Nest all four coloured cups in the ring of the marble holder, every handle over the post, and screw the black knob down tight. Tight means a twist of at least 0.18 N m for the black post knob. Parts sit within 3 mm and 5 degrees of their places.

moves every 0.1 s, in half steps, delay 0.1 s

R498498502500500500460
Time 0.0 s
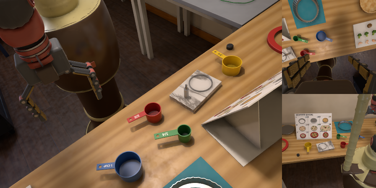C548 R437606340499600500410500457132e419460409

R500506500500496500460
R502518496500490500460
R503536490500480500500
R506550483500468500460
R508564479498456498460
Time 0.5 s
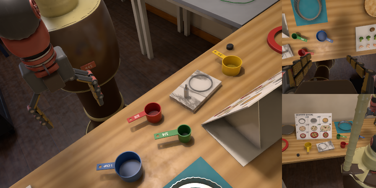C548 R438613338499600501415500447119e420463405

R509574475498448498460
R510580477498444500460
R510582477498442500465
R510584479498442498500
R508584481498444498500
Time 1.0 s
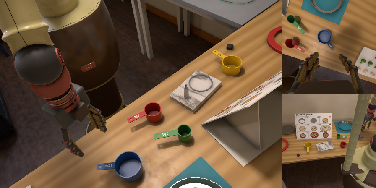C548 R441635331499600501452501412073e425477390

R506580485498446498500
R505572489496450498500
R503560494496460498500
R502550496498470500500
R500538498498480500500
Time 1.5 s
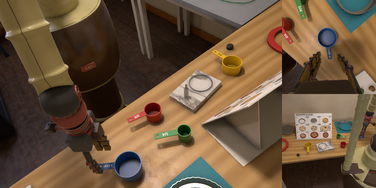C548 R443655327500600500496500400061e429494378

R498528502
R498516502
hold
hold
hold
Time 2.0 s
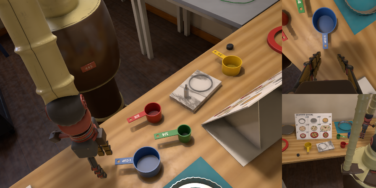C548 R443661327500600500502500400061e430499375

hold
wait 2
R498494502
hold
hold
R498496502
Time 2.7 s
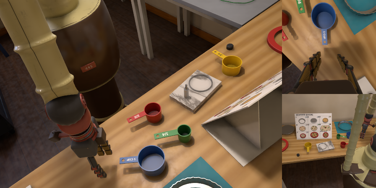C548 R443661327500600500502500400061e430499375

hold
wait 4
R500480502
R504462504
R523446506
R546446513
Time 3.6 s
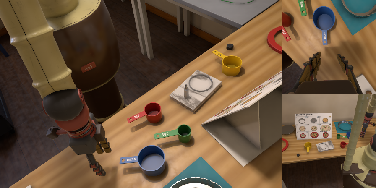C548 R444656327500600499502499400061e429496377

R572468516
R583502519502502500500
R564532515
R535544508
R511542505
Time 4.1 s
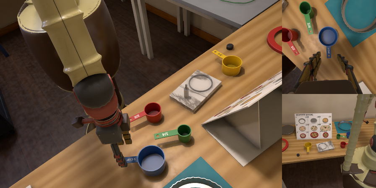C548 R461655330499600500501500400061e439495381

R498528502
R496510502
R496500502
hold
hold
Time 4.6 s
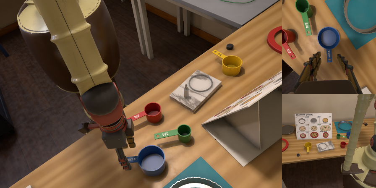C548 R462660331500600500501500400061e441500379

hold
hold
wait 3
R498506500500500500460
R498516500500500500460
R498522500500500500460
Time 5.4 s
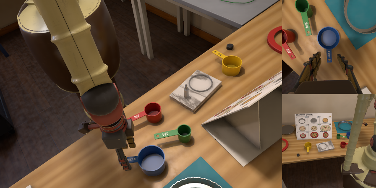C548 R462661331500600500501500400061e441500378

R498518500
R496510502
R496500502498500498460
R498494500498500498463
R498494500500500500500
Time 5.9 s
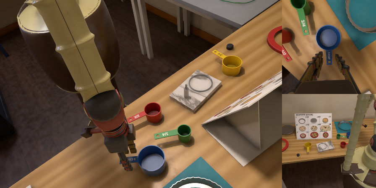C548 R462666331500600500501500400042e442504377

hold
hold
hold
R498498502
hold
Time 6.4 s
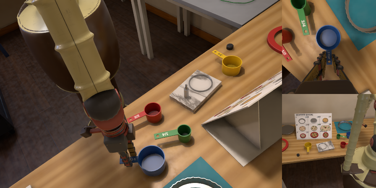C548 R462665330500600500501500400020e442504377

R498496502
R498480502
R498460500
R498432500
R501412506500498500500
R517402524502488500500
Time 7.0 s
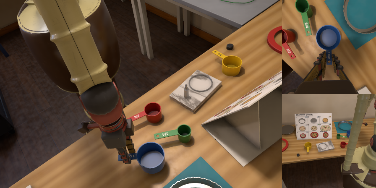C548 R462658330500600499501499400020e441497380

R537408546502480500500
R558432570500476500500
R574462586502472500500
R581484594502472500500
R581494596502472500500
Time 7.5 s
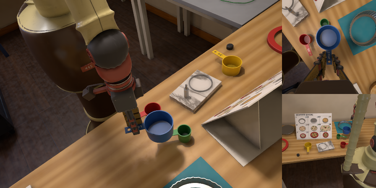C548 R474638345500600499519499402020e445481396

R579498598502472500500
R577498596502472498500
R577496596502474498500
R577498596502474498500
R579502596502472498500
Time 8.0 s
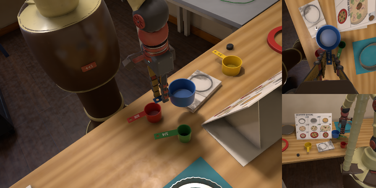C548 R496637370499600499543499410020e458479410

R579508594502472498500
R570522587502474498500
R558536574502478498500
R538548550504482498500
R521550526502488498500
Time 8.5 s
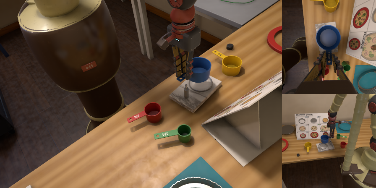C548 R517642394499600499564500423020e471482422

R505542510502494498500
R498528502
R496512502500498498500
hold
hold
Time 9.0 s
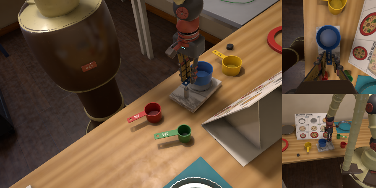C548 R520653397500600500568500427020e477490421

hold
R498498500
hold
hold
hold
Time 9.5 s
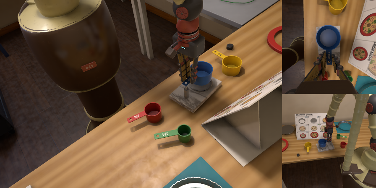C548 R520653397500600500569500427020e477490421

hold
hold
hold
R496496500
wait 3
R498498500
R498502498
R498504498
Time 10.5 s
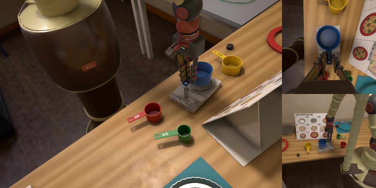C548 R520653397500600500569500427020e477490421

R498506498
R498506500
R498506500
R498506502
R496508502
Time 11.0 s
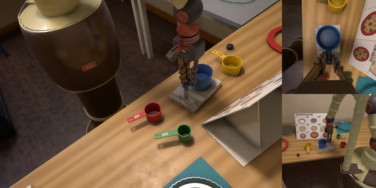C548 R520656396500600500569500427020e478492420

R496508500
R496506500
R498506500
R498506500
R498506502
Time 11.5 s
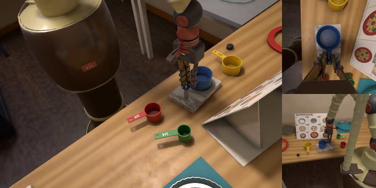C548 R520659397500600500569500427020e480494420

R496504502
hold
R498498500
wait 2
R498498500500500500540
R498498500500500500540
R498498500500500500540
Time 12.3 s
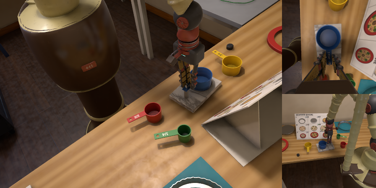C548 R520660397500600500569500427020e480496419

R498498500500500500540
R498496500500500500539
hold
hold
R496496502
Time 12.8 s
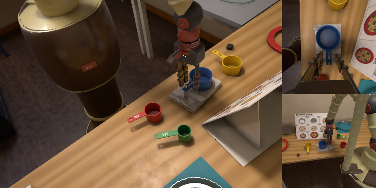C548 R520660396500600500569500427047e480496419

hold
hold
hold
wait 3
R496486500
R498468500
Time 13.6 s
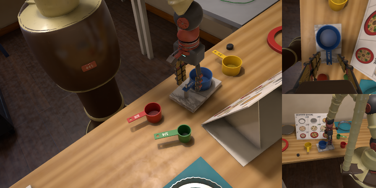C548 R520660397500600500569500427062e480496419

R505452508500510500500
R515442523500526500500
R528450539500544500500
R542466556500556500500
R551482563500562500500
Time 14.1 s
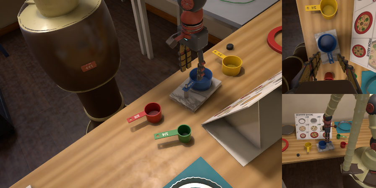C548 R524648402500600500549500413062e478488425

R553488565502564500500
R551492565502564500500
R549496565502564500500
R551496565502564500500
R551498565502564500500
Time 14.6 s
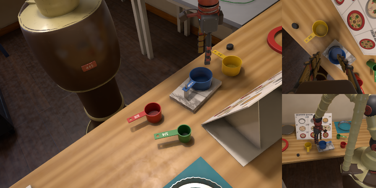C548 R540647420499600499490499401062e484489437

R551502565502564498500
R551506565502564498500
R547514561502564500500
R542524554500560500500
R531534541500550498500
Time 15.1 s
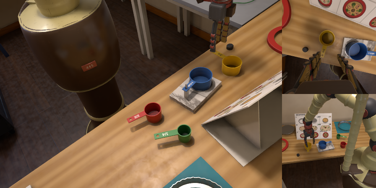C548 R555650437499600500435499424062e492495447

R519540528502540498500
R507538513502528498500
R501532506502514498500
R498520502
hold
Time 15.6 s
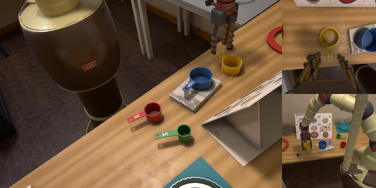C548 R559660442499600500416500445062e498504450

hold
hold
hold
hold
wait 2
R493504495498500500460
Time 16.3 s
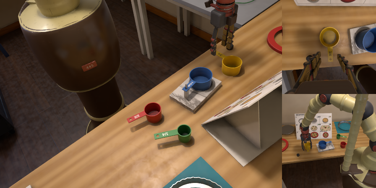C548 R559661442500600500417500445062e499505450

R491514491498500500460
R491518495500500500460
R496516498500500498500
R498508500
R498500502500500500460
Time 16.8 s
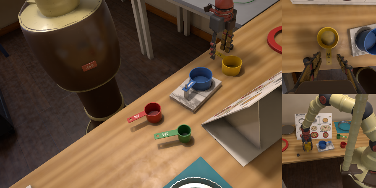C548 R558665441500600500417500445055e500508449

R498494502500500500462
hold
hold
hold
hold
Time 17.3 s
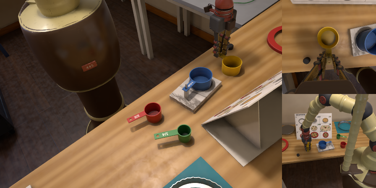C548 R558665441500600500417500445020e500508450

hold
hold
R496494500
R496480500
R498460500
R498432500
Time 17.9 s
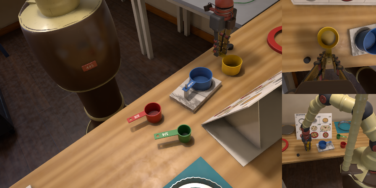C548 R558663441500600500417500445020e499507450

R496414498500494500500
R487410489500472500500
R475422477500450500500
R464442462498440502500
R456460450498440502500
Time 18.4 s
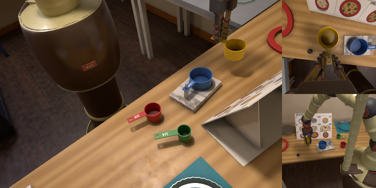C548 R555642437501600500434501425020e490491449

R452474445500440500500
R449482443500438500500
R448488443498438500500
R448494443498438500500
R448496443498438500500
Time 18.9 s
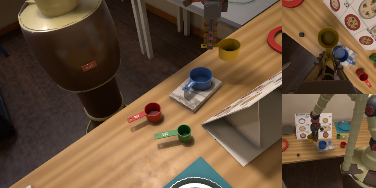C548 R542637422501600501486501401020e482484441

R447498441498440500500
R449498441498440500500
R448502443498440500500
R452506447498442500500
R457510452498448500500
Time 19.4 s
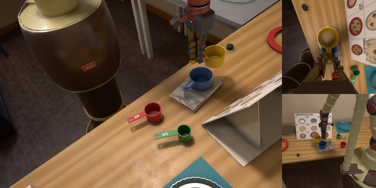C548 R528638406501600501543501410020e475481431

R464516462498458500500
R471520473498468500500
R482522484498482500500
R491522495498492500500
R496512500
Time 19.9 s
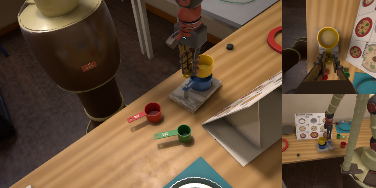C548 R521644397500600501568500427020e473484424

hold
R496494500
R496496500
hold
hold
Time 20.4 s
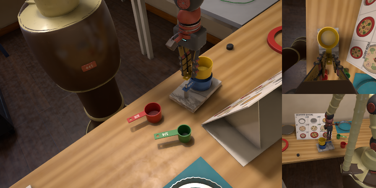C548 R521646397500600500568500427020e474486424

hold
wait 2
R494500501
R494504499
R494504497
R494504497
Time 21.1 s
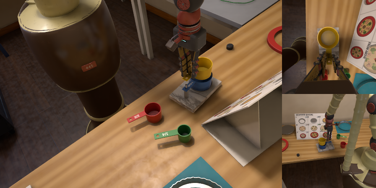C548 R520647397500600500568500427020e475486423

R494506499
R496506500
R498506502
R498508502
R498508500
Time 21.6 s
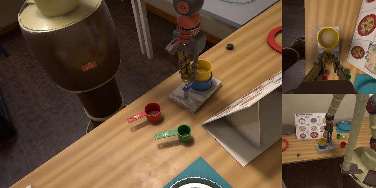C548 R520649397500600500568500427020e475488422

R498506500
R496506500
R496508502
R496508502
R496506502
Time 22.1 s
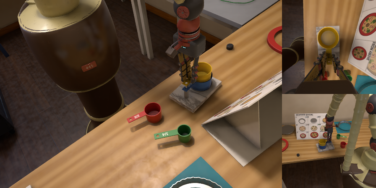C548 R520652397500600500568500427020e477490422

R496506500
R496508500
R498508500
R498506500
R498506500
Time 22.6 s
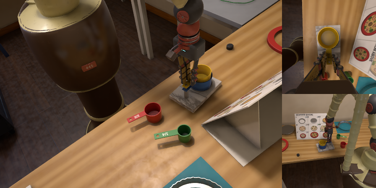C548 R520655397500600500568500427020e478493421

R498506502
R498506502
R496508500
R496506500
hold
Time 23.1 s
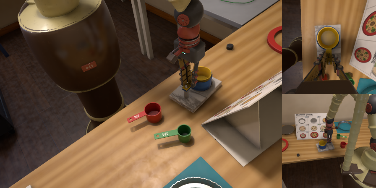C548 R520658397500600500568500427020e479495420

R498498502
hold
hold
R498498500500502500540
R498496500500502500540
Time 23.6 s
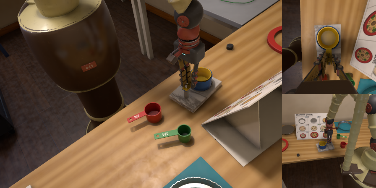C548 R520659397500600500568500427020e480495420

R498496500500500498540
R498496500500500498540
R496498500500500500540
R496498502500500500540
hold
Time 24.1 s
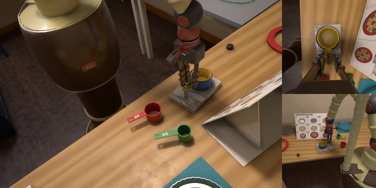C548 R520659397500600500568500427031e480495420

hold
hold
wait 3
R498496500
hold
R496492500
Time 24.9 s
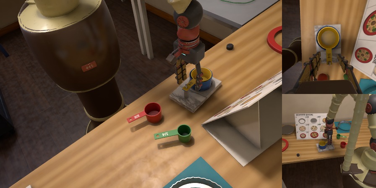C548 R520659397500600500568500427061e479495420

R496478500
R494462499
R477450490500504500500
R454446481500508500500
R424458466500514500500
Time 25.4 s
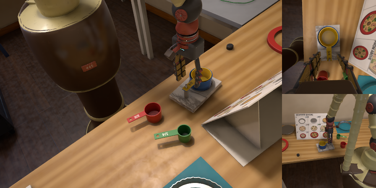C548 R518652396501600500567500426061e476490421

R400474453500518500500
R390488448500518502500
R388496448500518502500
R388504448500520502500
R390508450500520502500
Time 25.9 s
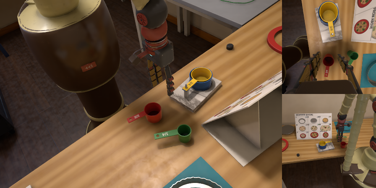C548 R492646384501600500555500417061e460481413

R398520455498518502500
R413532461498516502500
R441544472498512502500
R464548484498508502500
R483542496
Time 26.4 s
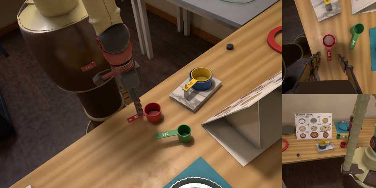C548 R468653372501600501541500409061e448485400

R496528500498502500500
R498512502
hold
hold
hold
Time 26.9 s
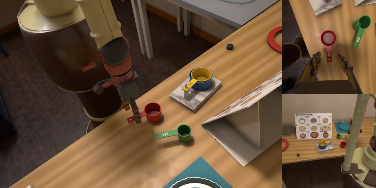C548 R467660372500600500539500408061e450491397

hold
R498498500
hold
hold
R498506500500500500460
R500516500500500500460
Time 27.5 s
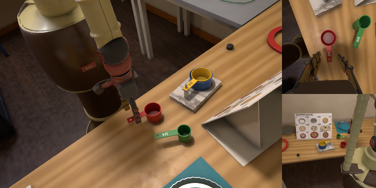C548 R467661371500600500539500408061e450491397

R500520500500500500460
R500518500
R498508502500500500460
R498500500500500500464
hold
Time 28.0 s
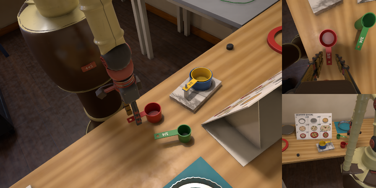C548 R467665371500600500539500408041e452495395

hold
hold
hold
hold
hold
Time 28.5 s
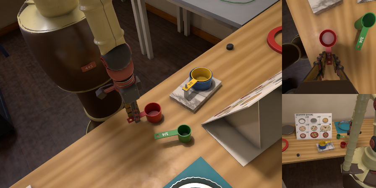C548 R467665371500600500539500408021e452495395

hold
R496494502500500500504
R498480502
R498462500
R498438500
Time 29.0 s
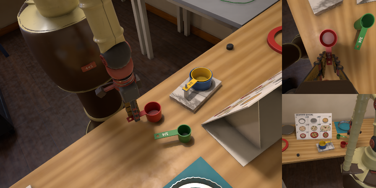C548 R467663371500600500539500408020e451494395

R500420504500498500500
R517408512500492500500
R541406522502488500500
R570428535502484500500
R592456546502482500500
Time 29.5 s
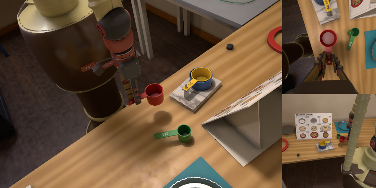C548 R474641374500600499545499411020e447478407

R602480553502482500500
R606490553502482498500
R605496555502482498500
R601500555502482498500
R594504550502484498500
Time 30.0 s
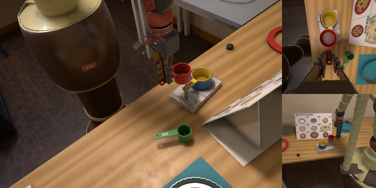C548 R502638388499600499560500420020e460477419

R583510543502486498500
R564516535502488498500
R545522525502490496500
R524524514
R507520505
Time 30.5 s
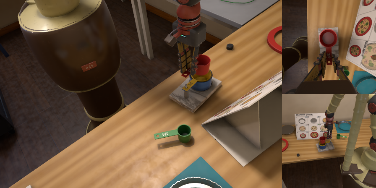C548 R521642397500600500568500427020e472483425

R500510502
hold
R498498502
hold
hold
hold
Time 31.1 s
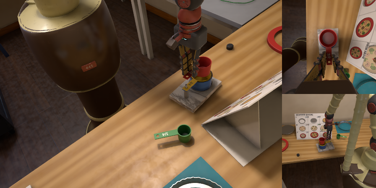C548 R521645398500600500568500427020e474485424

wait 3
R496498500
R494500501
R494502499
R494502499
R494502499
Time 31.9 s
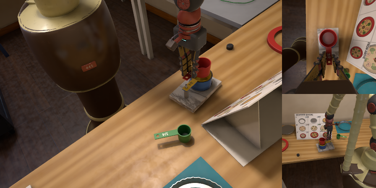C548 R521646397500600500568500427020e474486424

R494502499
R494504499
R494506501
R496506500
R498506500
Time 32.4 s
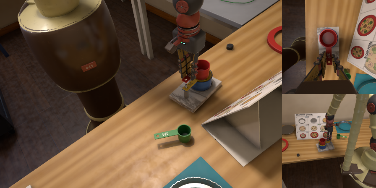C548 R520648397500600500568500427020e474487423

R498506500
R496508502
R496508502
R496506500
R498506500
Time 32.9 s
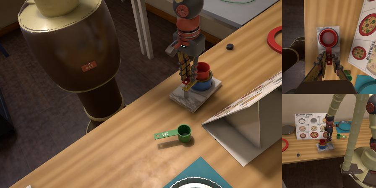C548 R520651397500600500568500427020e476489422

R498506500
R498506500
R498506500
R498508502
R496508502
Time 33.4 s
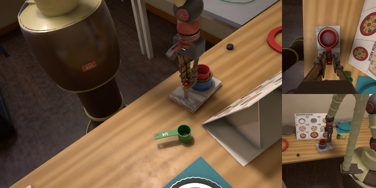C548 R520654397500600500568500427020e477491421

R496508500
R498506500
R498506500
R496506502
R496506502
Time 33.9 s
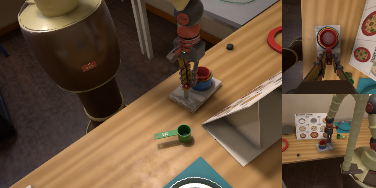C548 R520657397500600500568500427020e478494421

R498504500
Re521506492
hold
hold
R496498502
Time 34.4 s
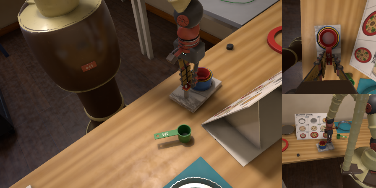C548 R520658397500600500568500427020e480494420

hold
R496498502500500500540
R496498500500500502540
R496498500500500500540
R498498500500500500540
R498498500500500500537
hold
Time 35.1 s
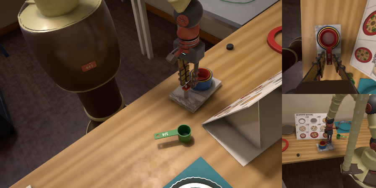C548 R520658397500600500568500427032e480494420

hold
hold
hold
hold
hold
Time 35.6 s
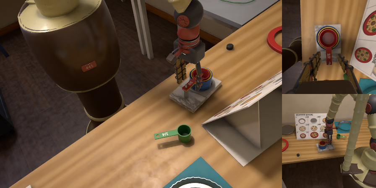C548 R520658397500600500568500427062e480495420

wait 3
R498488502
R496472502
R491456491500504500500
R481446474500510500500
R466452449500518500500
R449470423500528500500
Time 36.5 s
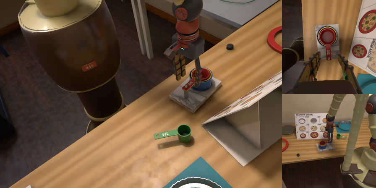C548 R518650394500600500566500425062e475488420

R439486406500534500500
R437492400500536502500
R435498403500536502500
R437504402498534500500
R442514410498534500500
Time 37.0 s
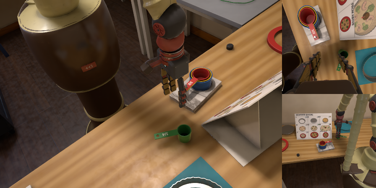C548 R503647370500600501540501408062e464487406

R447528421498532502500
R459540442498526502500
R476546464498518500500
R486542485496510500500
R494532497496504500500
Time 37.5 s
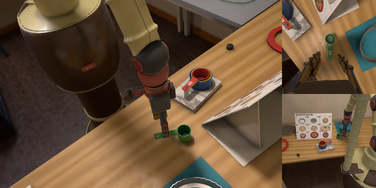C548 R491656351500600501515501401062e459496393

R498518502498502500500
hold
R498498500
hold
hold
hold
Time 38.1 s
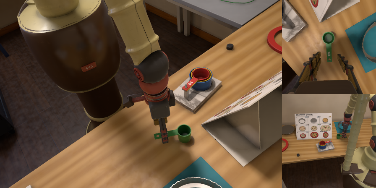C548 R491661350499600500512500401062e460499391

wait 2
R498506500500500500460
R500514500500500498460
R500518500500500498460
R498516500
R496510502
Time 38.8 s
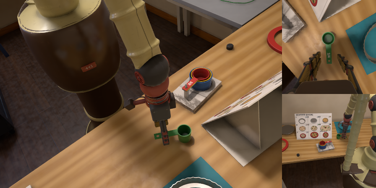C548 R491664350500600500512500401062e461502390

R496500502500500500460
R498496502500500500460
hold
hold
hold
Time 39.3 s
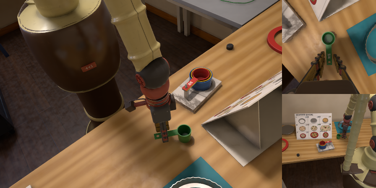C548 R491666350500600500512500401028e461503390

hold
R496496500
hold
R498492500
R498478500
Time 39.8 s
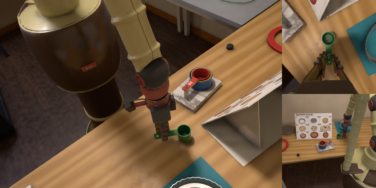C548 R491666350500600500512500401020e461503390

R498458500
R498430502
R501408508500496500500
R515400531500482500500
R535408559502470500500
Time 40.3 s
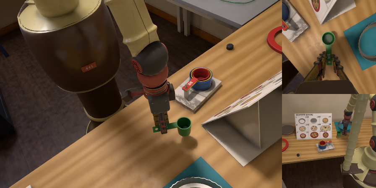C548 R491652350500600499514499401020e458493395

R552436585502464502500
R561466602502462502500
R564488608502462500500
R564496608502462498500
R560502604502464498500
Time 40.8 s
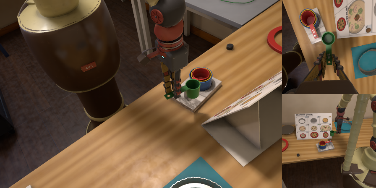C548 R506638373499600499544500410020e462481412

R555506597502466500500
R545512580502472500500
R533520559502480498500
R518524534502490498500
R507522513502496498500
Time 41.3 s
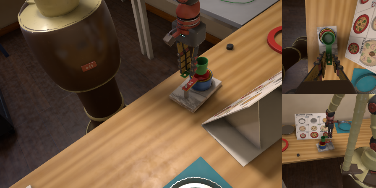C548 R520641396499600499567500426020e472482424

R500512504
hold
hold
hold
R496498502
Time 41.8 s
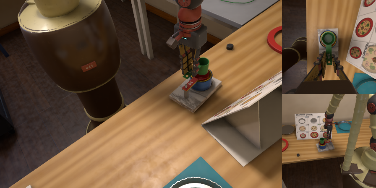C548 R521644398500600500569500427020e474484424

hold
hold
hold
hold
R496500500
R494504499
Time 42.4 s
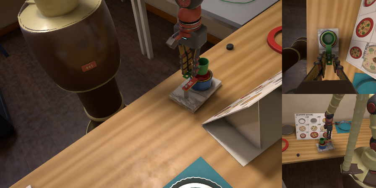C548 R521644398500600500569500427020e474485424

R492506497
R493504495
R496506496
R496506500
R496506502
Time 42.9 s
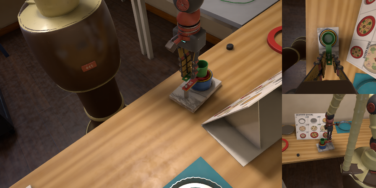C548 R520647397500600500569500427020e474486423

R498506502
R498508500
R498508500
R498506500
R498506500
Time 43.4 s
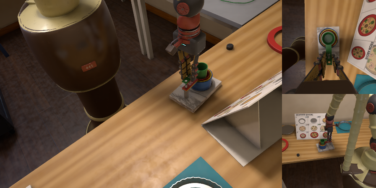C548 R520650397500600500569500427020e476488422

R496506500
R496508500
R496508502
R496508502
R496506502
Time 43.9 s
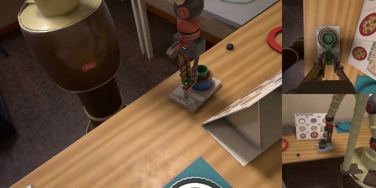C548 R520653397500600500569500427020e477491421

R496506500
R498508500
R498508500
R498506500
R498506502
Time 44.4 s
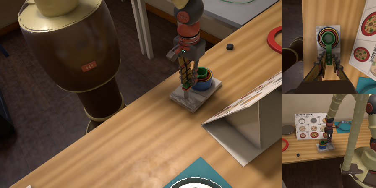C548 R520656397500600500569500427020e478493421

R496504502
R496502500
hold
hold
R498498500500500500540
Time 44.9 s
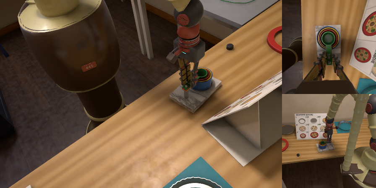C548 R520657397500600500569500427020e479494420

R498498500500500500540
R498498500500500500540
R498498500500500500540
R496498502500500500540
R496496502498500500540
R496496502498500500534
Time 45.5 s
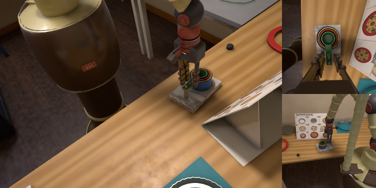C548 R520658397500600501569500427036e479494420

Re511500491
R498496500
hold
hold
hold
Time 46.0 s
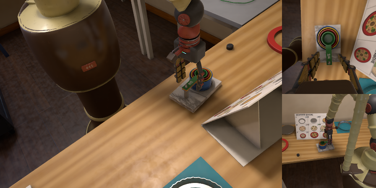C548 R520658397500600500569500427070e480494420

hold
hold
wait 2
R498486502
R498468502
R507454513500492498500
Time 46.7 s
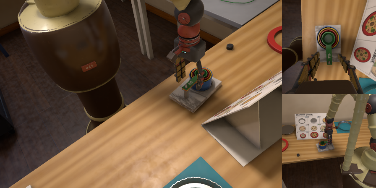C548 R520656397500600500569500427070e480493420

R526448535500480498500
R549458563500468500500
R570476585500458502500
R581488596500452502500
R583494598502450500500
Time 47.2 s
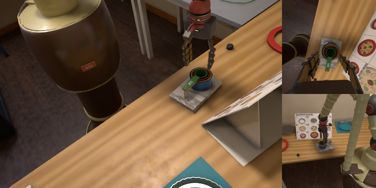C548 R533647412500600499586500449070e481487431

R581496598502450498500
R579496598502450498500
R579496598502448498500
R579496598502448498500
R579502598502450500500
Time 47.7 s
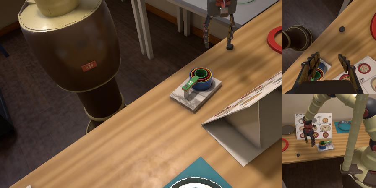C548 R556646438500600499600500495070e491493448

R579512598502450500500
R572532589502452498500
R558554572502454498500
R537568548502460498500
R519568524502470496500
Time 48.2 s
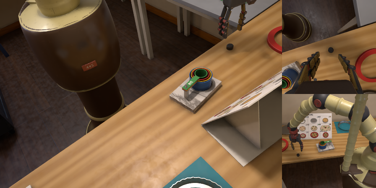C548 R576656461498600499592502540070e503508462

R505556510502482496500
R496540500500492498500
R498522498500496498500
hold
hold
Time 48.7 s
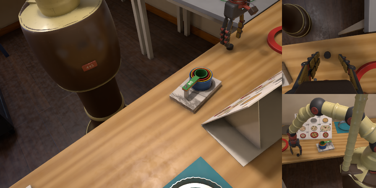C548 R578668464499600500586501551070e507520464

hold
hold
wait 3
R491510495500500498460
R487524491500500498460
R487530493500500500460
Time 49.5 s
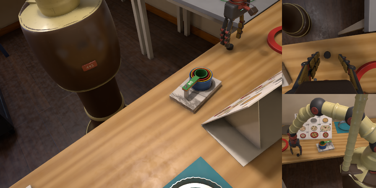C548 R578669463500600500586500551070e507520463

R496524498
R498512500
R498502502500500498460
R496496500500500498460
R496496500500500500466
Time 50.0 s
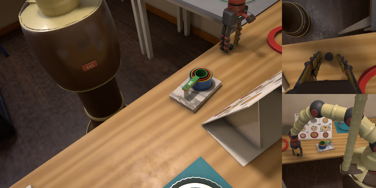C548 R577675462500600500586500551054e508524463

hold
hold
hold
hold
hold
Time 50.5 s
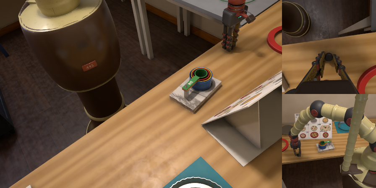C548 R576675462500600500586500551028e508525463

R496492500
R496478500
R498460500
R496436500
R492414497
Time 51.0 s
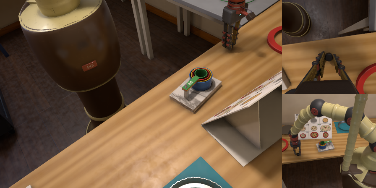C548 R576671462500600500586500551028e507521463

R480400482500496500500
R462400464500494500500
R441422442500494502500
R425448424500494502500
R416474415500494502500
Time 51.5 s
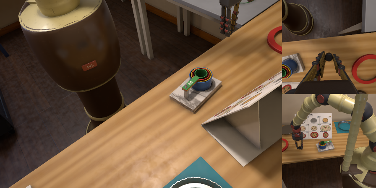C548 R569648454501600500584499554027e497500458

R416488413500494502500
R414496413498494502500
R414496413498494502500
R412496413498492502500
R412496413498492500500
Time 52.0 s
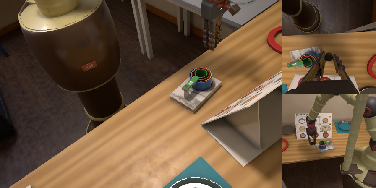C548 R546645431501600501581499559027e487489444

R412498413498494500500
R414498415498494500500
R421502420498494502500
R430504427498496502500
R441508440498496502500
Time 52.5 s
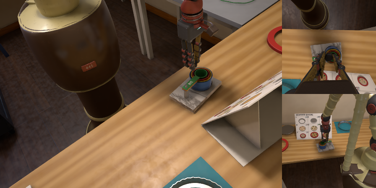C548 R523645408501600501577498564027e476484429

R453512455
R471516473498498500500
R485516488
R494508497
hold
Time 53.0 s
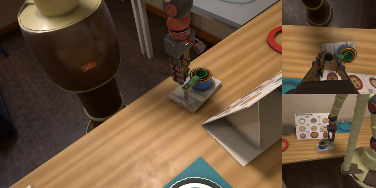C548 R513650397501600500575499566027e472486421

hold
hold
hold
hold
R498498500
R502498498
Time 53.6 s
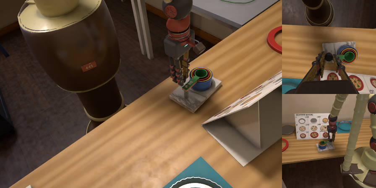C548 R513650397501600500575499566027e472487421

R504498496
R505498493
R505498493
R505498493
R505498493498500500500
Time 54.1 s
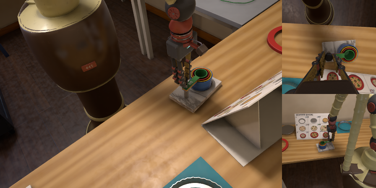C548 R515651395500600500575499566027e473488420

R505498493
R503500494
R502502498
R498504500
R498504500500500500500
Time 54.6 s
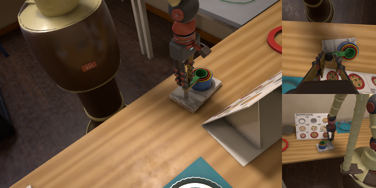C548 R516652393500600500575500566027e474489420

R498504500
R498504500
R496504502
R496502502
R498500500
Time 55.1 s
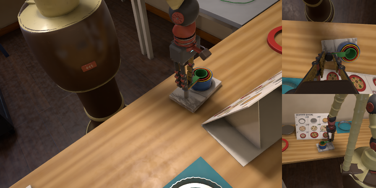C548 R516654393500600500575500566028e475491419

hold
hold
R498502500500548500500
R496502500500598500500
R496502500500616500500
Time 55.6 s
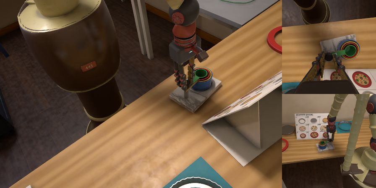C548 R516654393500600500589500545027e476491419

R496502500500616500500
R496502500500616500500
R496502500502618500500
R496502500502618500500
R496502500500618500500
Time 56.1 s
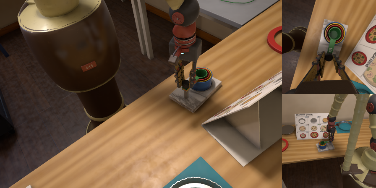C548 R516654393500600500581500441027e475491419

R496502502500616500500
R496502502500616500500
R496502502500618500500
R496502502502618498500
R496502502502616498500
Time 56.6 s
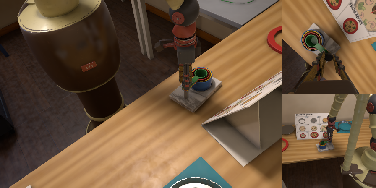C548 R516654393500600500484500401027e476491419

R496502502500616500500
R496502502502618500500
R496502502502618498500
R496502502500618500500
R496502502502618500500
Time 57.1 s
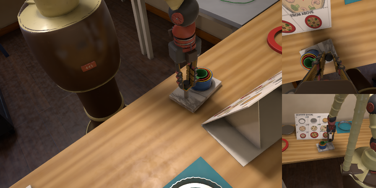C548 R516654393500600500405500470027e475491419

R496502502502616498500
R498502502500616498500
R498502502500618500500
R498502502500618498500
R498502502500616498500
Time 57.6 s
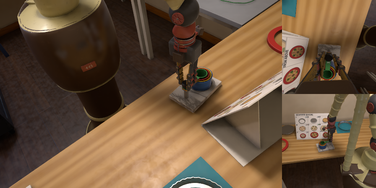C548 R516654393500600500430500572027e476491419

R498502502500616500500
R498502502500618500500
R498502502500610498500
R498502500500568498500
R498502500500524500500
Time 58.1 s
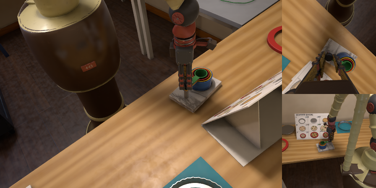C548 R516654393500600500525500597027e476491419

hold
hold
R498496500
hold
hold
hold
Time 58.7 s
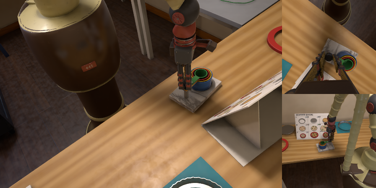C548 R516654393500600500530500595027e475491419

R496496500
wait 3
R496496500500500500514
R498498502500500500509
R498500502
hold
hold
R498498500500472498500
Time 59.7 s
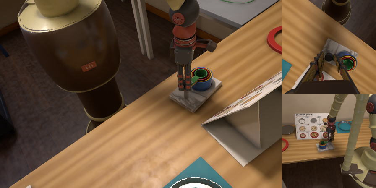C548 R516654393500600500530500595037e476492419

R496498500500428498500
R496496500500400500500
R496496500500392500500
R498496502500390500500
R498496502500392500500
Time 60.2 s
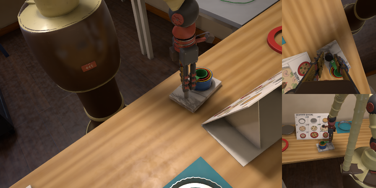C548 R516655393500600500464500593037e475492419

R498496500498392500500
R496498500498392500500
R496496500500392500500
R496496500500390500500
R498496500500390500500
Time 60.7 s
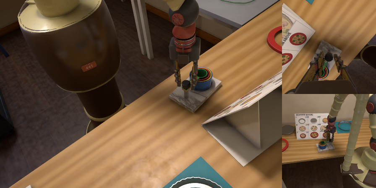C548 R516655394500600500401500517037e475492419

R498496500500392500500
R498496500500392500500
R496498500500392500500
R496498500500392500500
R496496500500392500500
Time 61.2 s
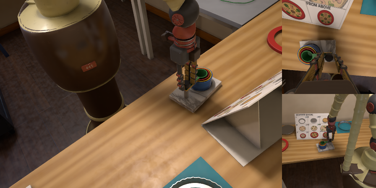C548 R516655393500600500435500424037e475492419

R498496502500392500500
R498496502498392498500
R496496500498390498500
R496496500500390500500
R498496500500392500500
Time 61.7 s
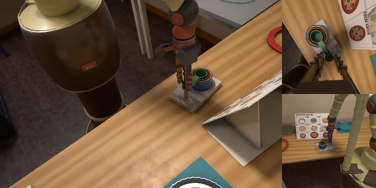C548 R516655393500600500533500406037e475492419

R498496500500392500500
R498496502498392500500
R496496502498392500500
R496496502500392500500
R496498500500392500500
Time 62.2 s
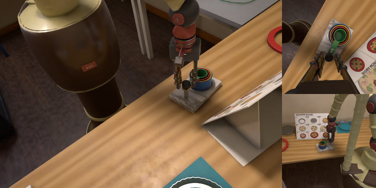C548 R516655393499600500598500480037e475492419

R498498500500392500500
R498496500500392500500
R498496500500420498500
R496496500500464498500
hold
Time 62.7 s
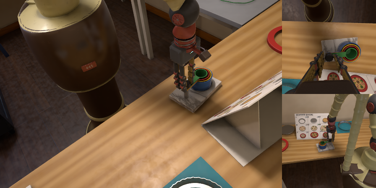C548 R516655393500600500573500568037e475492419

hold
R498496502500500500483
hold
hold
R496498500
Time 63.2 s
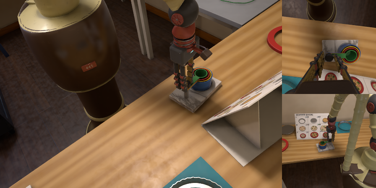C548 R516655393500600500571500571036e475492419

hold
hold
hold
hold
R496498500500502500500
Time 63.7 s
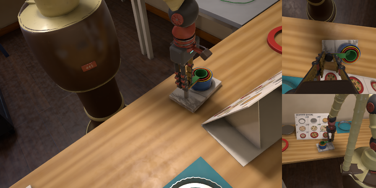C548 R516655393500600500571500571028e475492419

R496498500500530500500
R496498500500572500500
R496498500500600500500
R496498500500610500500
R496498500502612500500
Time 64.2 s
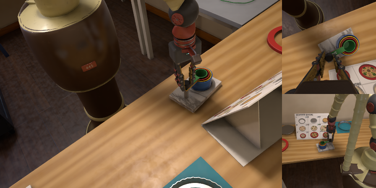C548 R516655393500600500598500522027e475492419

R494498501502610500500
R494498501500610500500
R494498501500610500500
R494498501502610500500
R494498501502610500500
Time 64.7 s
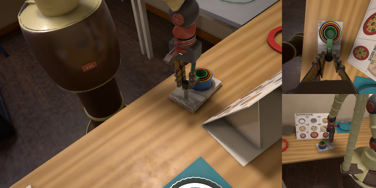C548 R516655393500600500568500427027e475492419

R494498501500610500500
R494498503500610500500
R494498503502610500500
R494498503502610500500
R494498503502610500500
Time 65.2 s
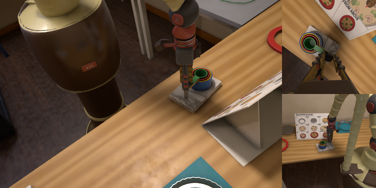C548 R516655393500600500472500404027e475492419

R496498502502610500500
R496498502502610500500
R496498502502610500500
R496498502502610500500
R496498502502608498500
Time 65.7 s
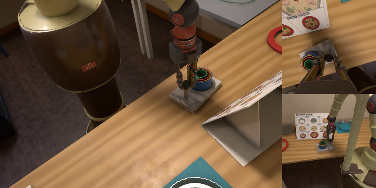C548 R516655393499600500403499476027e475492419

R496498502502608498500
R496498502500610498500
R496498502500610498500
R496498502502608498500
R496498500500608498500
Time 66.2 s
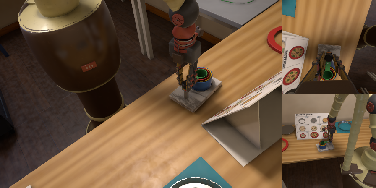C548 R516655393500600500430500572027e475492419

R496498500500610500500
R498498500500610500500
R496498500500608500500
R496498500500580500500
R496498500500536500500
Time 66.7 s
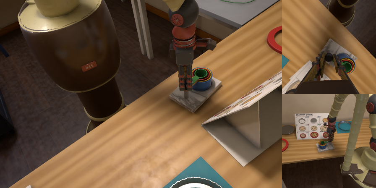C548 R516655393500600500523500597027e475492419

hold
hold
R498496500500500500500
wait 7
R498496500500500500515
R496496500500500500509
R496498500500498500500
hold
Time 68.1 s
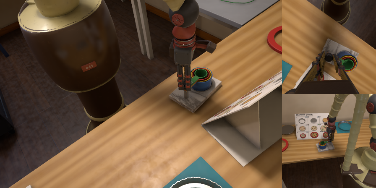C548 R516655393500600500532500595027e475492419

hold
hold
hold
hold
hold
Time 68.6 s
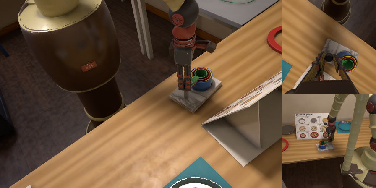C548 R516655393500600500531500595031e475492419

hold
hold
R498496500500468500500
R498496500500422500500
R498496500500398498500
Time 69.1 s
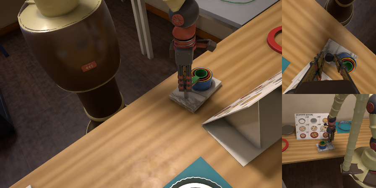C548 R516655393500600500513500599037e475492419

R496496502500392498500
R496496502500390500500
R496496500500390500500
R498496500500392500500
R498496500498392500500
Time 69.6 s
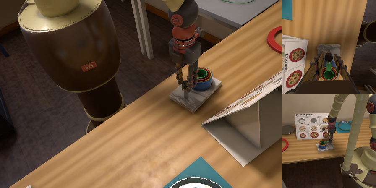C548 R516655393500600500422500562037e475492419

R496498500498392500500
R496498502500392500500
R496496502500390500500
R498496500500390500500
R498496500500392500500
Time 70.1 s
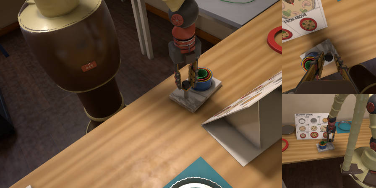C548 R516655393500600500407500464037e475492419

R498498500500392500500
R496496500500392500500
R496496502500392500500
R498496502498392498500
R498496500498390498500
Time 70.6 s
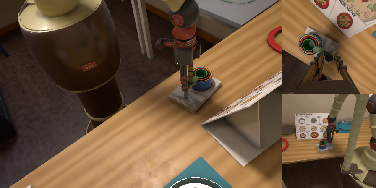C548 R516655393500600500483500402037e475492419

R496496500500390500500
R498496500500392500500
R498498500498392500500
R498498500498392500500
R498496502500392500500
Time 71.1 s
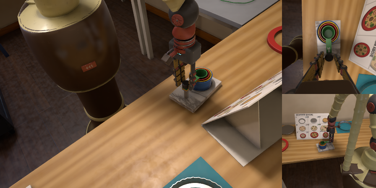C548 R516655393500600500576500435037e475492419

R498496502500392500500
R496496500500392500500
R496496500500390500500
R498496500500390498500
R498496502500394498500
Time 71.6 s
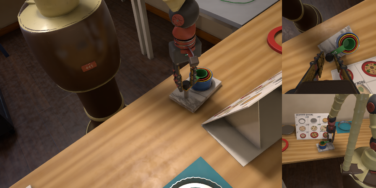C548 R516655393499600500594500533037e475493419

R496496502500426500500
R496496500498468500500
R498496500
hold
R498496500500500500483
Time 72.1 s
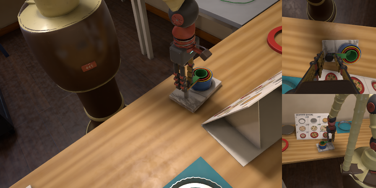C548 R516655393500600499571501570037e475492419

hold
hold
hold
hold
hold
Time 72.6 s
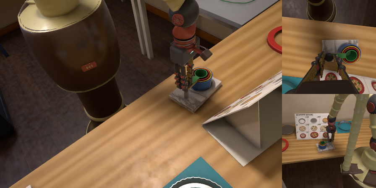C548 R516655393500600500571500570028e475492419

hold
hold
R496496500500502500500
R496498500500536500500
R496498500500584500500
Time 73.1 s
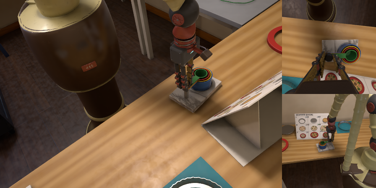C548 R516655393500600500574500567027e475492419

R496498500502610500500
R496498500502616498500
R494498501500618498500
R494498501500618500500
R494498501500618500500
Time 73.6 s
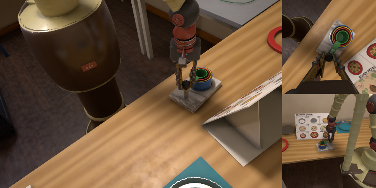C548 R516655393500600500596500471027e475493419

R494498501500618500500
R494498501500618500500
R494498503500618500500
R494498503500618498500
R494498503500618498500
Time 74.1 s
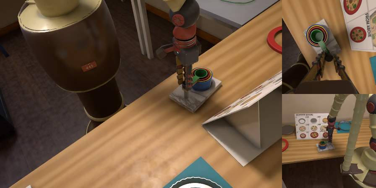C548 R516655393500600500516500401027e475493419

R496498502500618500500
R496498502502618500500
R496498502502618500500
R496498502502618500500
R496498502502616500500
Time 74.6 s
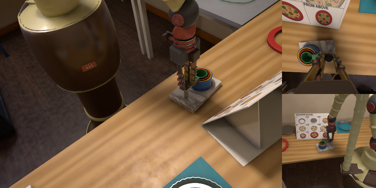C548 R516655393500600500418500443027e475493419

R496498502502616498500
R496498502502618498500
R496498502502618498500
R496498500500616498500
R496498500500616498500
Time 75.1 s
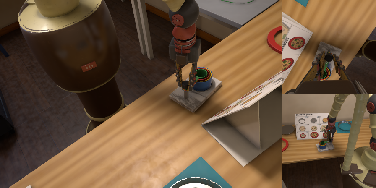C548 R516655393500600500412500548027e475493419

R496498500500618498500
R496498500500618498500
R496498500500616500500
R496498500500614500500
R496498500500582500500
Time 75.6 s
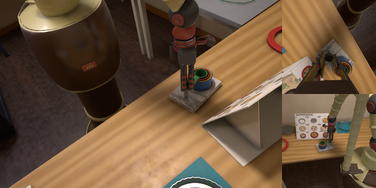C548 R516655393500600500504500600027e475493419

R496498500500534500500
hold
R496498500500500500500
hold
R498496500500500500500
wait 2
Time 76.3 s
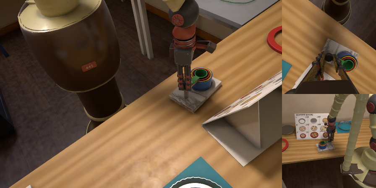C548 R516655393500600500530500595027e475493419

hold
hold
R496496500500498500515
R496496500500498500509
hold
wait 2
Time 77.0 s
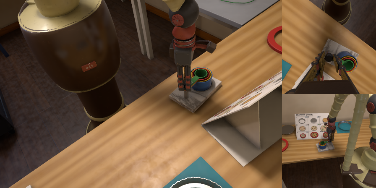C548 R516655393500600500530500596033e475493419

hold
R498498500500474500500
R498498500500426500500
R498496500500394500500
R496496502500384498500
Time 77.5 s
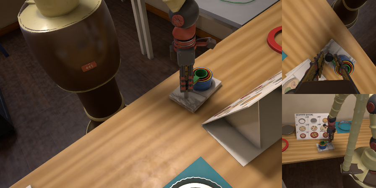C548 R516655393500600500493500600037e475493419

R496496502500384498500
R496496500500384500500
R498496500500382500500
R498498500500382500500
R498496500498384500500
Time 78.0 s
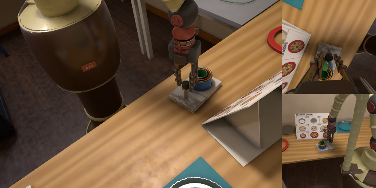C548 R516655393500600500407500538037e475493419

R496496500498384500500
R496496502500384500500
R496496502500384500500
R498496500500382500500
R498498500500382500500
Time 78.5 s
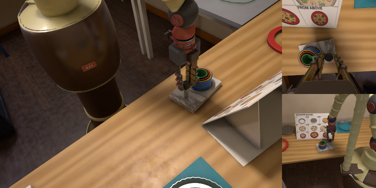C548 R516655393500600500425500434037e475493419

R498498500500384500500
R496496502498384500500
R496496502498382500500
R496496502500382500500
R498496500500384500500
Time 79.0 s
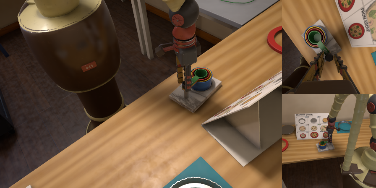C548 R516655393499600500527500404037e475493420

R498496500500384498500
R498498500500384500500
R496498500500384500500
R498496502500382500500
R496496502498382498500
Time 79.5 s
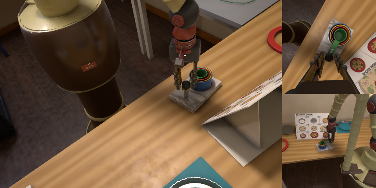C548 R516655393499600500598501481037e475493419

R496496500498384498500
R496496500500384500500
R498496500500410500500
R498496500500458500500
R498496502500490500500
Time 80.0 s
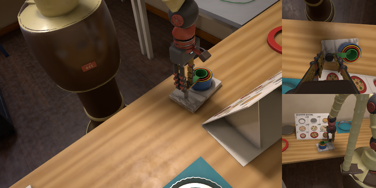C548 R516655393500600500572500569037e474493419

hold
hold
R496498500500500500483
hold
hold
hold
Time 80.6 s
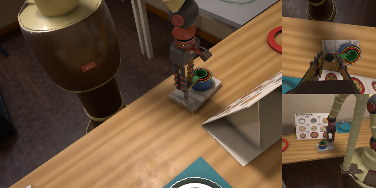C548 R516655393500600500571500570036e475493419

hold
hold
hold
hold
R496496500500526500500
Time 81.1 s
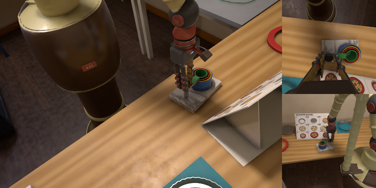C548 R516655393500600500571500570028e475493419

R496496500500568500500
R496496500500598500500
R496496500500608500500
R496496500500610500500
R496496500500610500500
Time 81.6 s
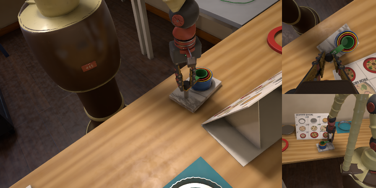C548 R516656393500600500600500503027e475493419

R494496501500610500500
R494496501500610500500
R494496501500610500500
R494496501500610500500
R494496501500610500500
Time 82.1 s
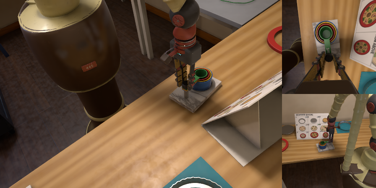C548 R516656393499600500554500416027e475493419

R494496501500610500500
R494496503500610498500
R494496503500610498500
R494496503502610500500
R496496502502610500500
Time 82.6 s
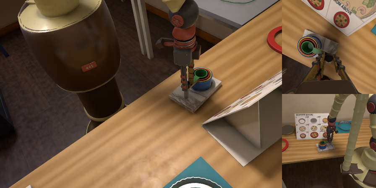C548 R516656393500600500455500411027e474493419

R496496502502610500500
R496496502502610500500
R496496502502610500500
R496496502502608498500
R496496502502608498500
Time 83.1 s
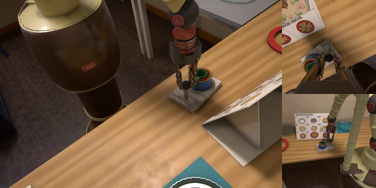C548 R516656393500600500400500494027e475493419

R496496502502608498500
R496496502502608498500
R496496502500610498500
R496496500500610500500
R496496500500608500500
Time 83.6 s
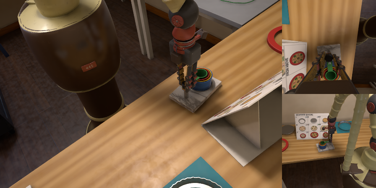C548 R516656393500600500444500583027e475493419

R496496500500608500500
R496496500500608500500
R496496500500584500500
R496496500500540500500
hold
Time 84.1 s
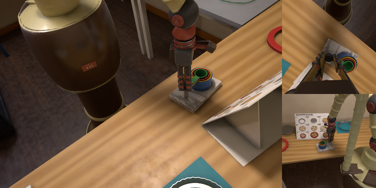C548 R516656393500600500529500596027e475493419

hold
R498496500500500500500
hold
hold
hold
R498496500500500500500
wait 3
R498496500500500500514
R498496500500500500509
R496496500
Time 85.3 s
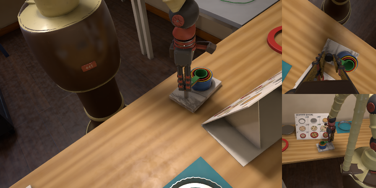C548 R516656393500600500531501595027e475493419

R496496500500498500500
hold
R496496502500470500500
R496496502500426500500
R498496500500400498500
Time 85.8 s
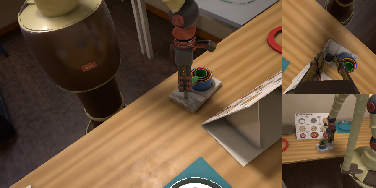C548 R516656393500600500514500599037e475493419

R498496500500392500500
R498496500500390500500
R498496500500390500500
R496498500500390500500
R496498502500390500500
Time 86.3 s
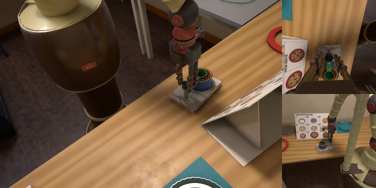C548 R516656393500600500422500563037e475493419

R496496502500390500500
R498496500500390500500
R498496500500392500500
R496496500500392500500
R496496500500390500500
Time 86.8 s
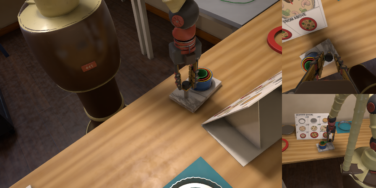C548 R516656393500600500406500465037e475493419

R496496502500390498500
R498496502500390498500
R498496500498390500500
R498496500498390500500
R498498500500392500500
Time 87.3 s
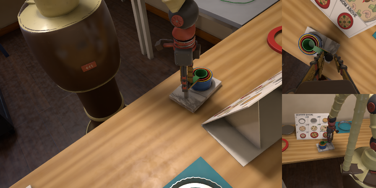C548 R516656393500600500484500401037e474493419

R498496500500392500500
R498496500498390500500
R496496502498390498500
R496496502500392500500
R498496500500420500500
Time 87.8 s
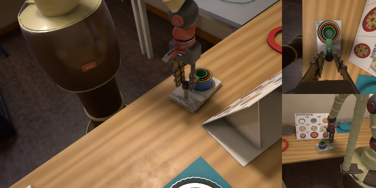C548 R516656393500600500577500437037e474493420

R498496500500464500500
hold
hold
R498496502500500498483
hold
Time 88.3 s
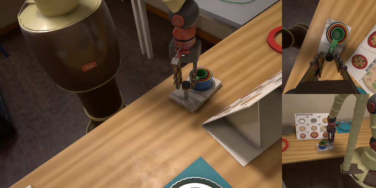C548 R516656393500600500591500459037e475493419

hold
hold
R496498500
hold
hold
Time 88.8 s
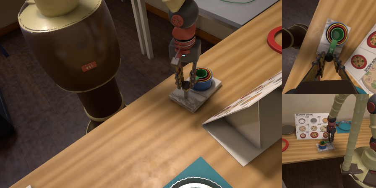C548 R516656393500600500591500459028e474493419

hold
R494498501500510502500
R494498501500552502500
R494498501500592502500
R494498501502608500500
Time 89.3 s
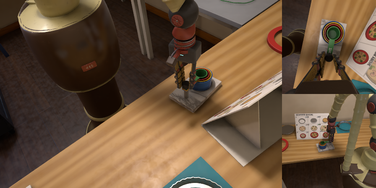C548 R516656393500600500577500437027e474493419

R494498501502610500500
R494498503502610502500
R494498503502610502500
R494498503502612500500
R494498503502612500500
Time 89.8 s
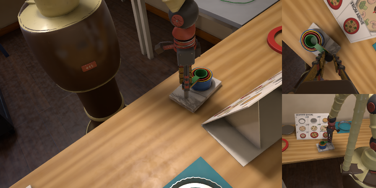C548 R516656393500600499485499401027e474493420

R496498502502610500500
R496498502502610500500
R496498502502612500500
R496498502502604498500
R498496500500472500500
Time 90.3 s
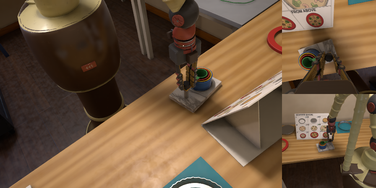C548 R516656393500600500407499463028e475493420

hold
hold
hold
hold
R498496500500522500500
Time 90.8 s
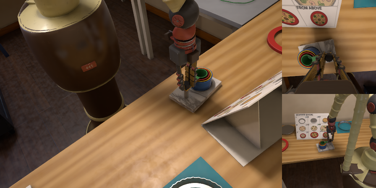C548 R516656393500600500417499444027e475493419

R498496500500544500500
R498496500500554500500
R498496500500556500500
R498496500500558500500
R498496500498558500500
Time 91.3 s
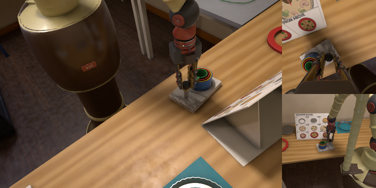C548 R516656394499600500402499482028e475493419

R498496500500558500500
R496496500500558500500
R498496500500556500500
R498496502500552498500
R498496500500534498500
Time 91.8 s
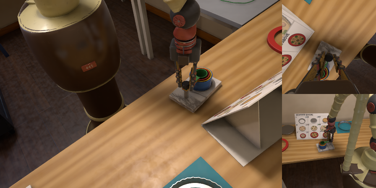C548 R516656393499600500406499533028e475494419

hold
hold
R496496500498502500540
R496496500498502500540
R496496500500502500540
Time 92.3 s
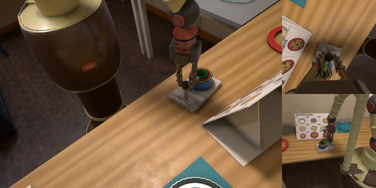C548 R516656393499600500409499542028e475493419

R496496500500502500540
R498496500500500500538
hold
hold
hold
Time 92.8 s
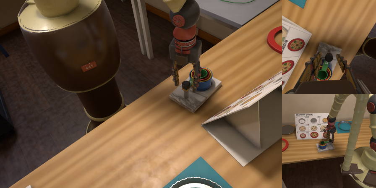C548 R516656393499600500410499543060e475493419

hold
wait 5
R498494502
R496482500
R496466500
R498444500
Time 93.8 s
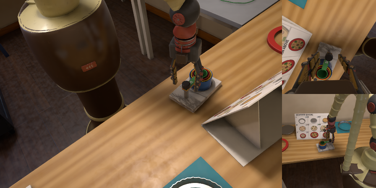C548 R516653393499600500410499543070e474492420

R498428502
R498416502
R496414502
R498424500
R498440500
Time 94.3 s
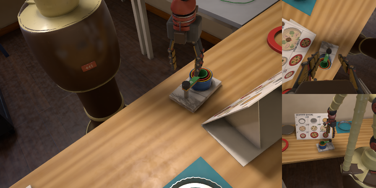C548 R516634393500600500410500543070e466479425

R498456500
R498472500
R498486500
R498492500
hold
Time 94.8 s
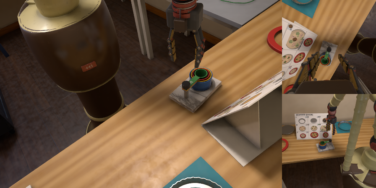C548 R516626393499600500410499543070e461474428

hold
hold
hold
hold
hold
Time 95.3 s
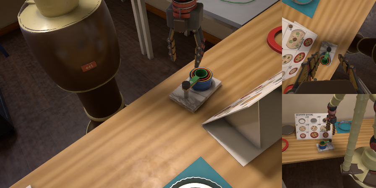C548 R516626393499600500410499543070e461474428

hold
hold
hold
hold
hold
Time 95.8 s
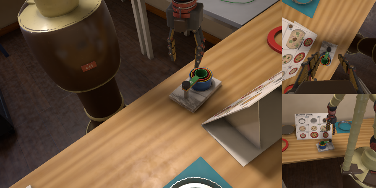C548 R516626393499600500410499543070e461474428

done
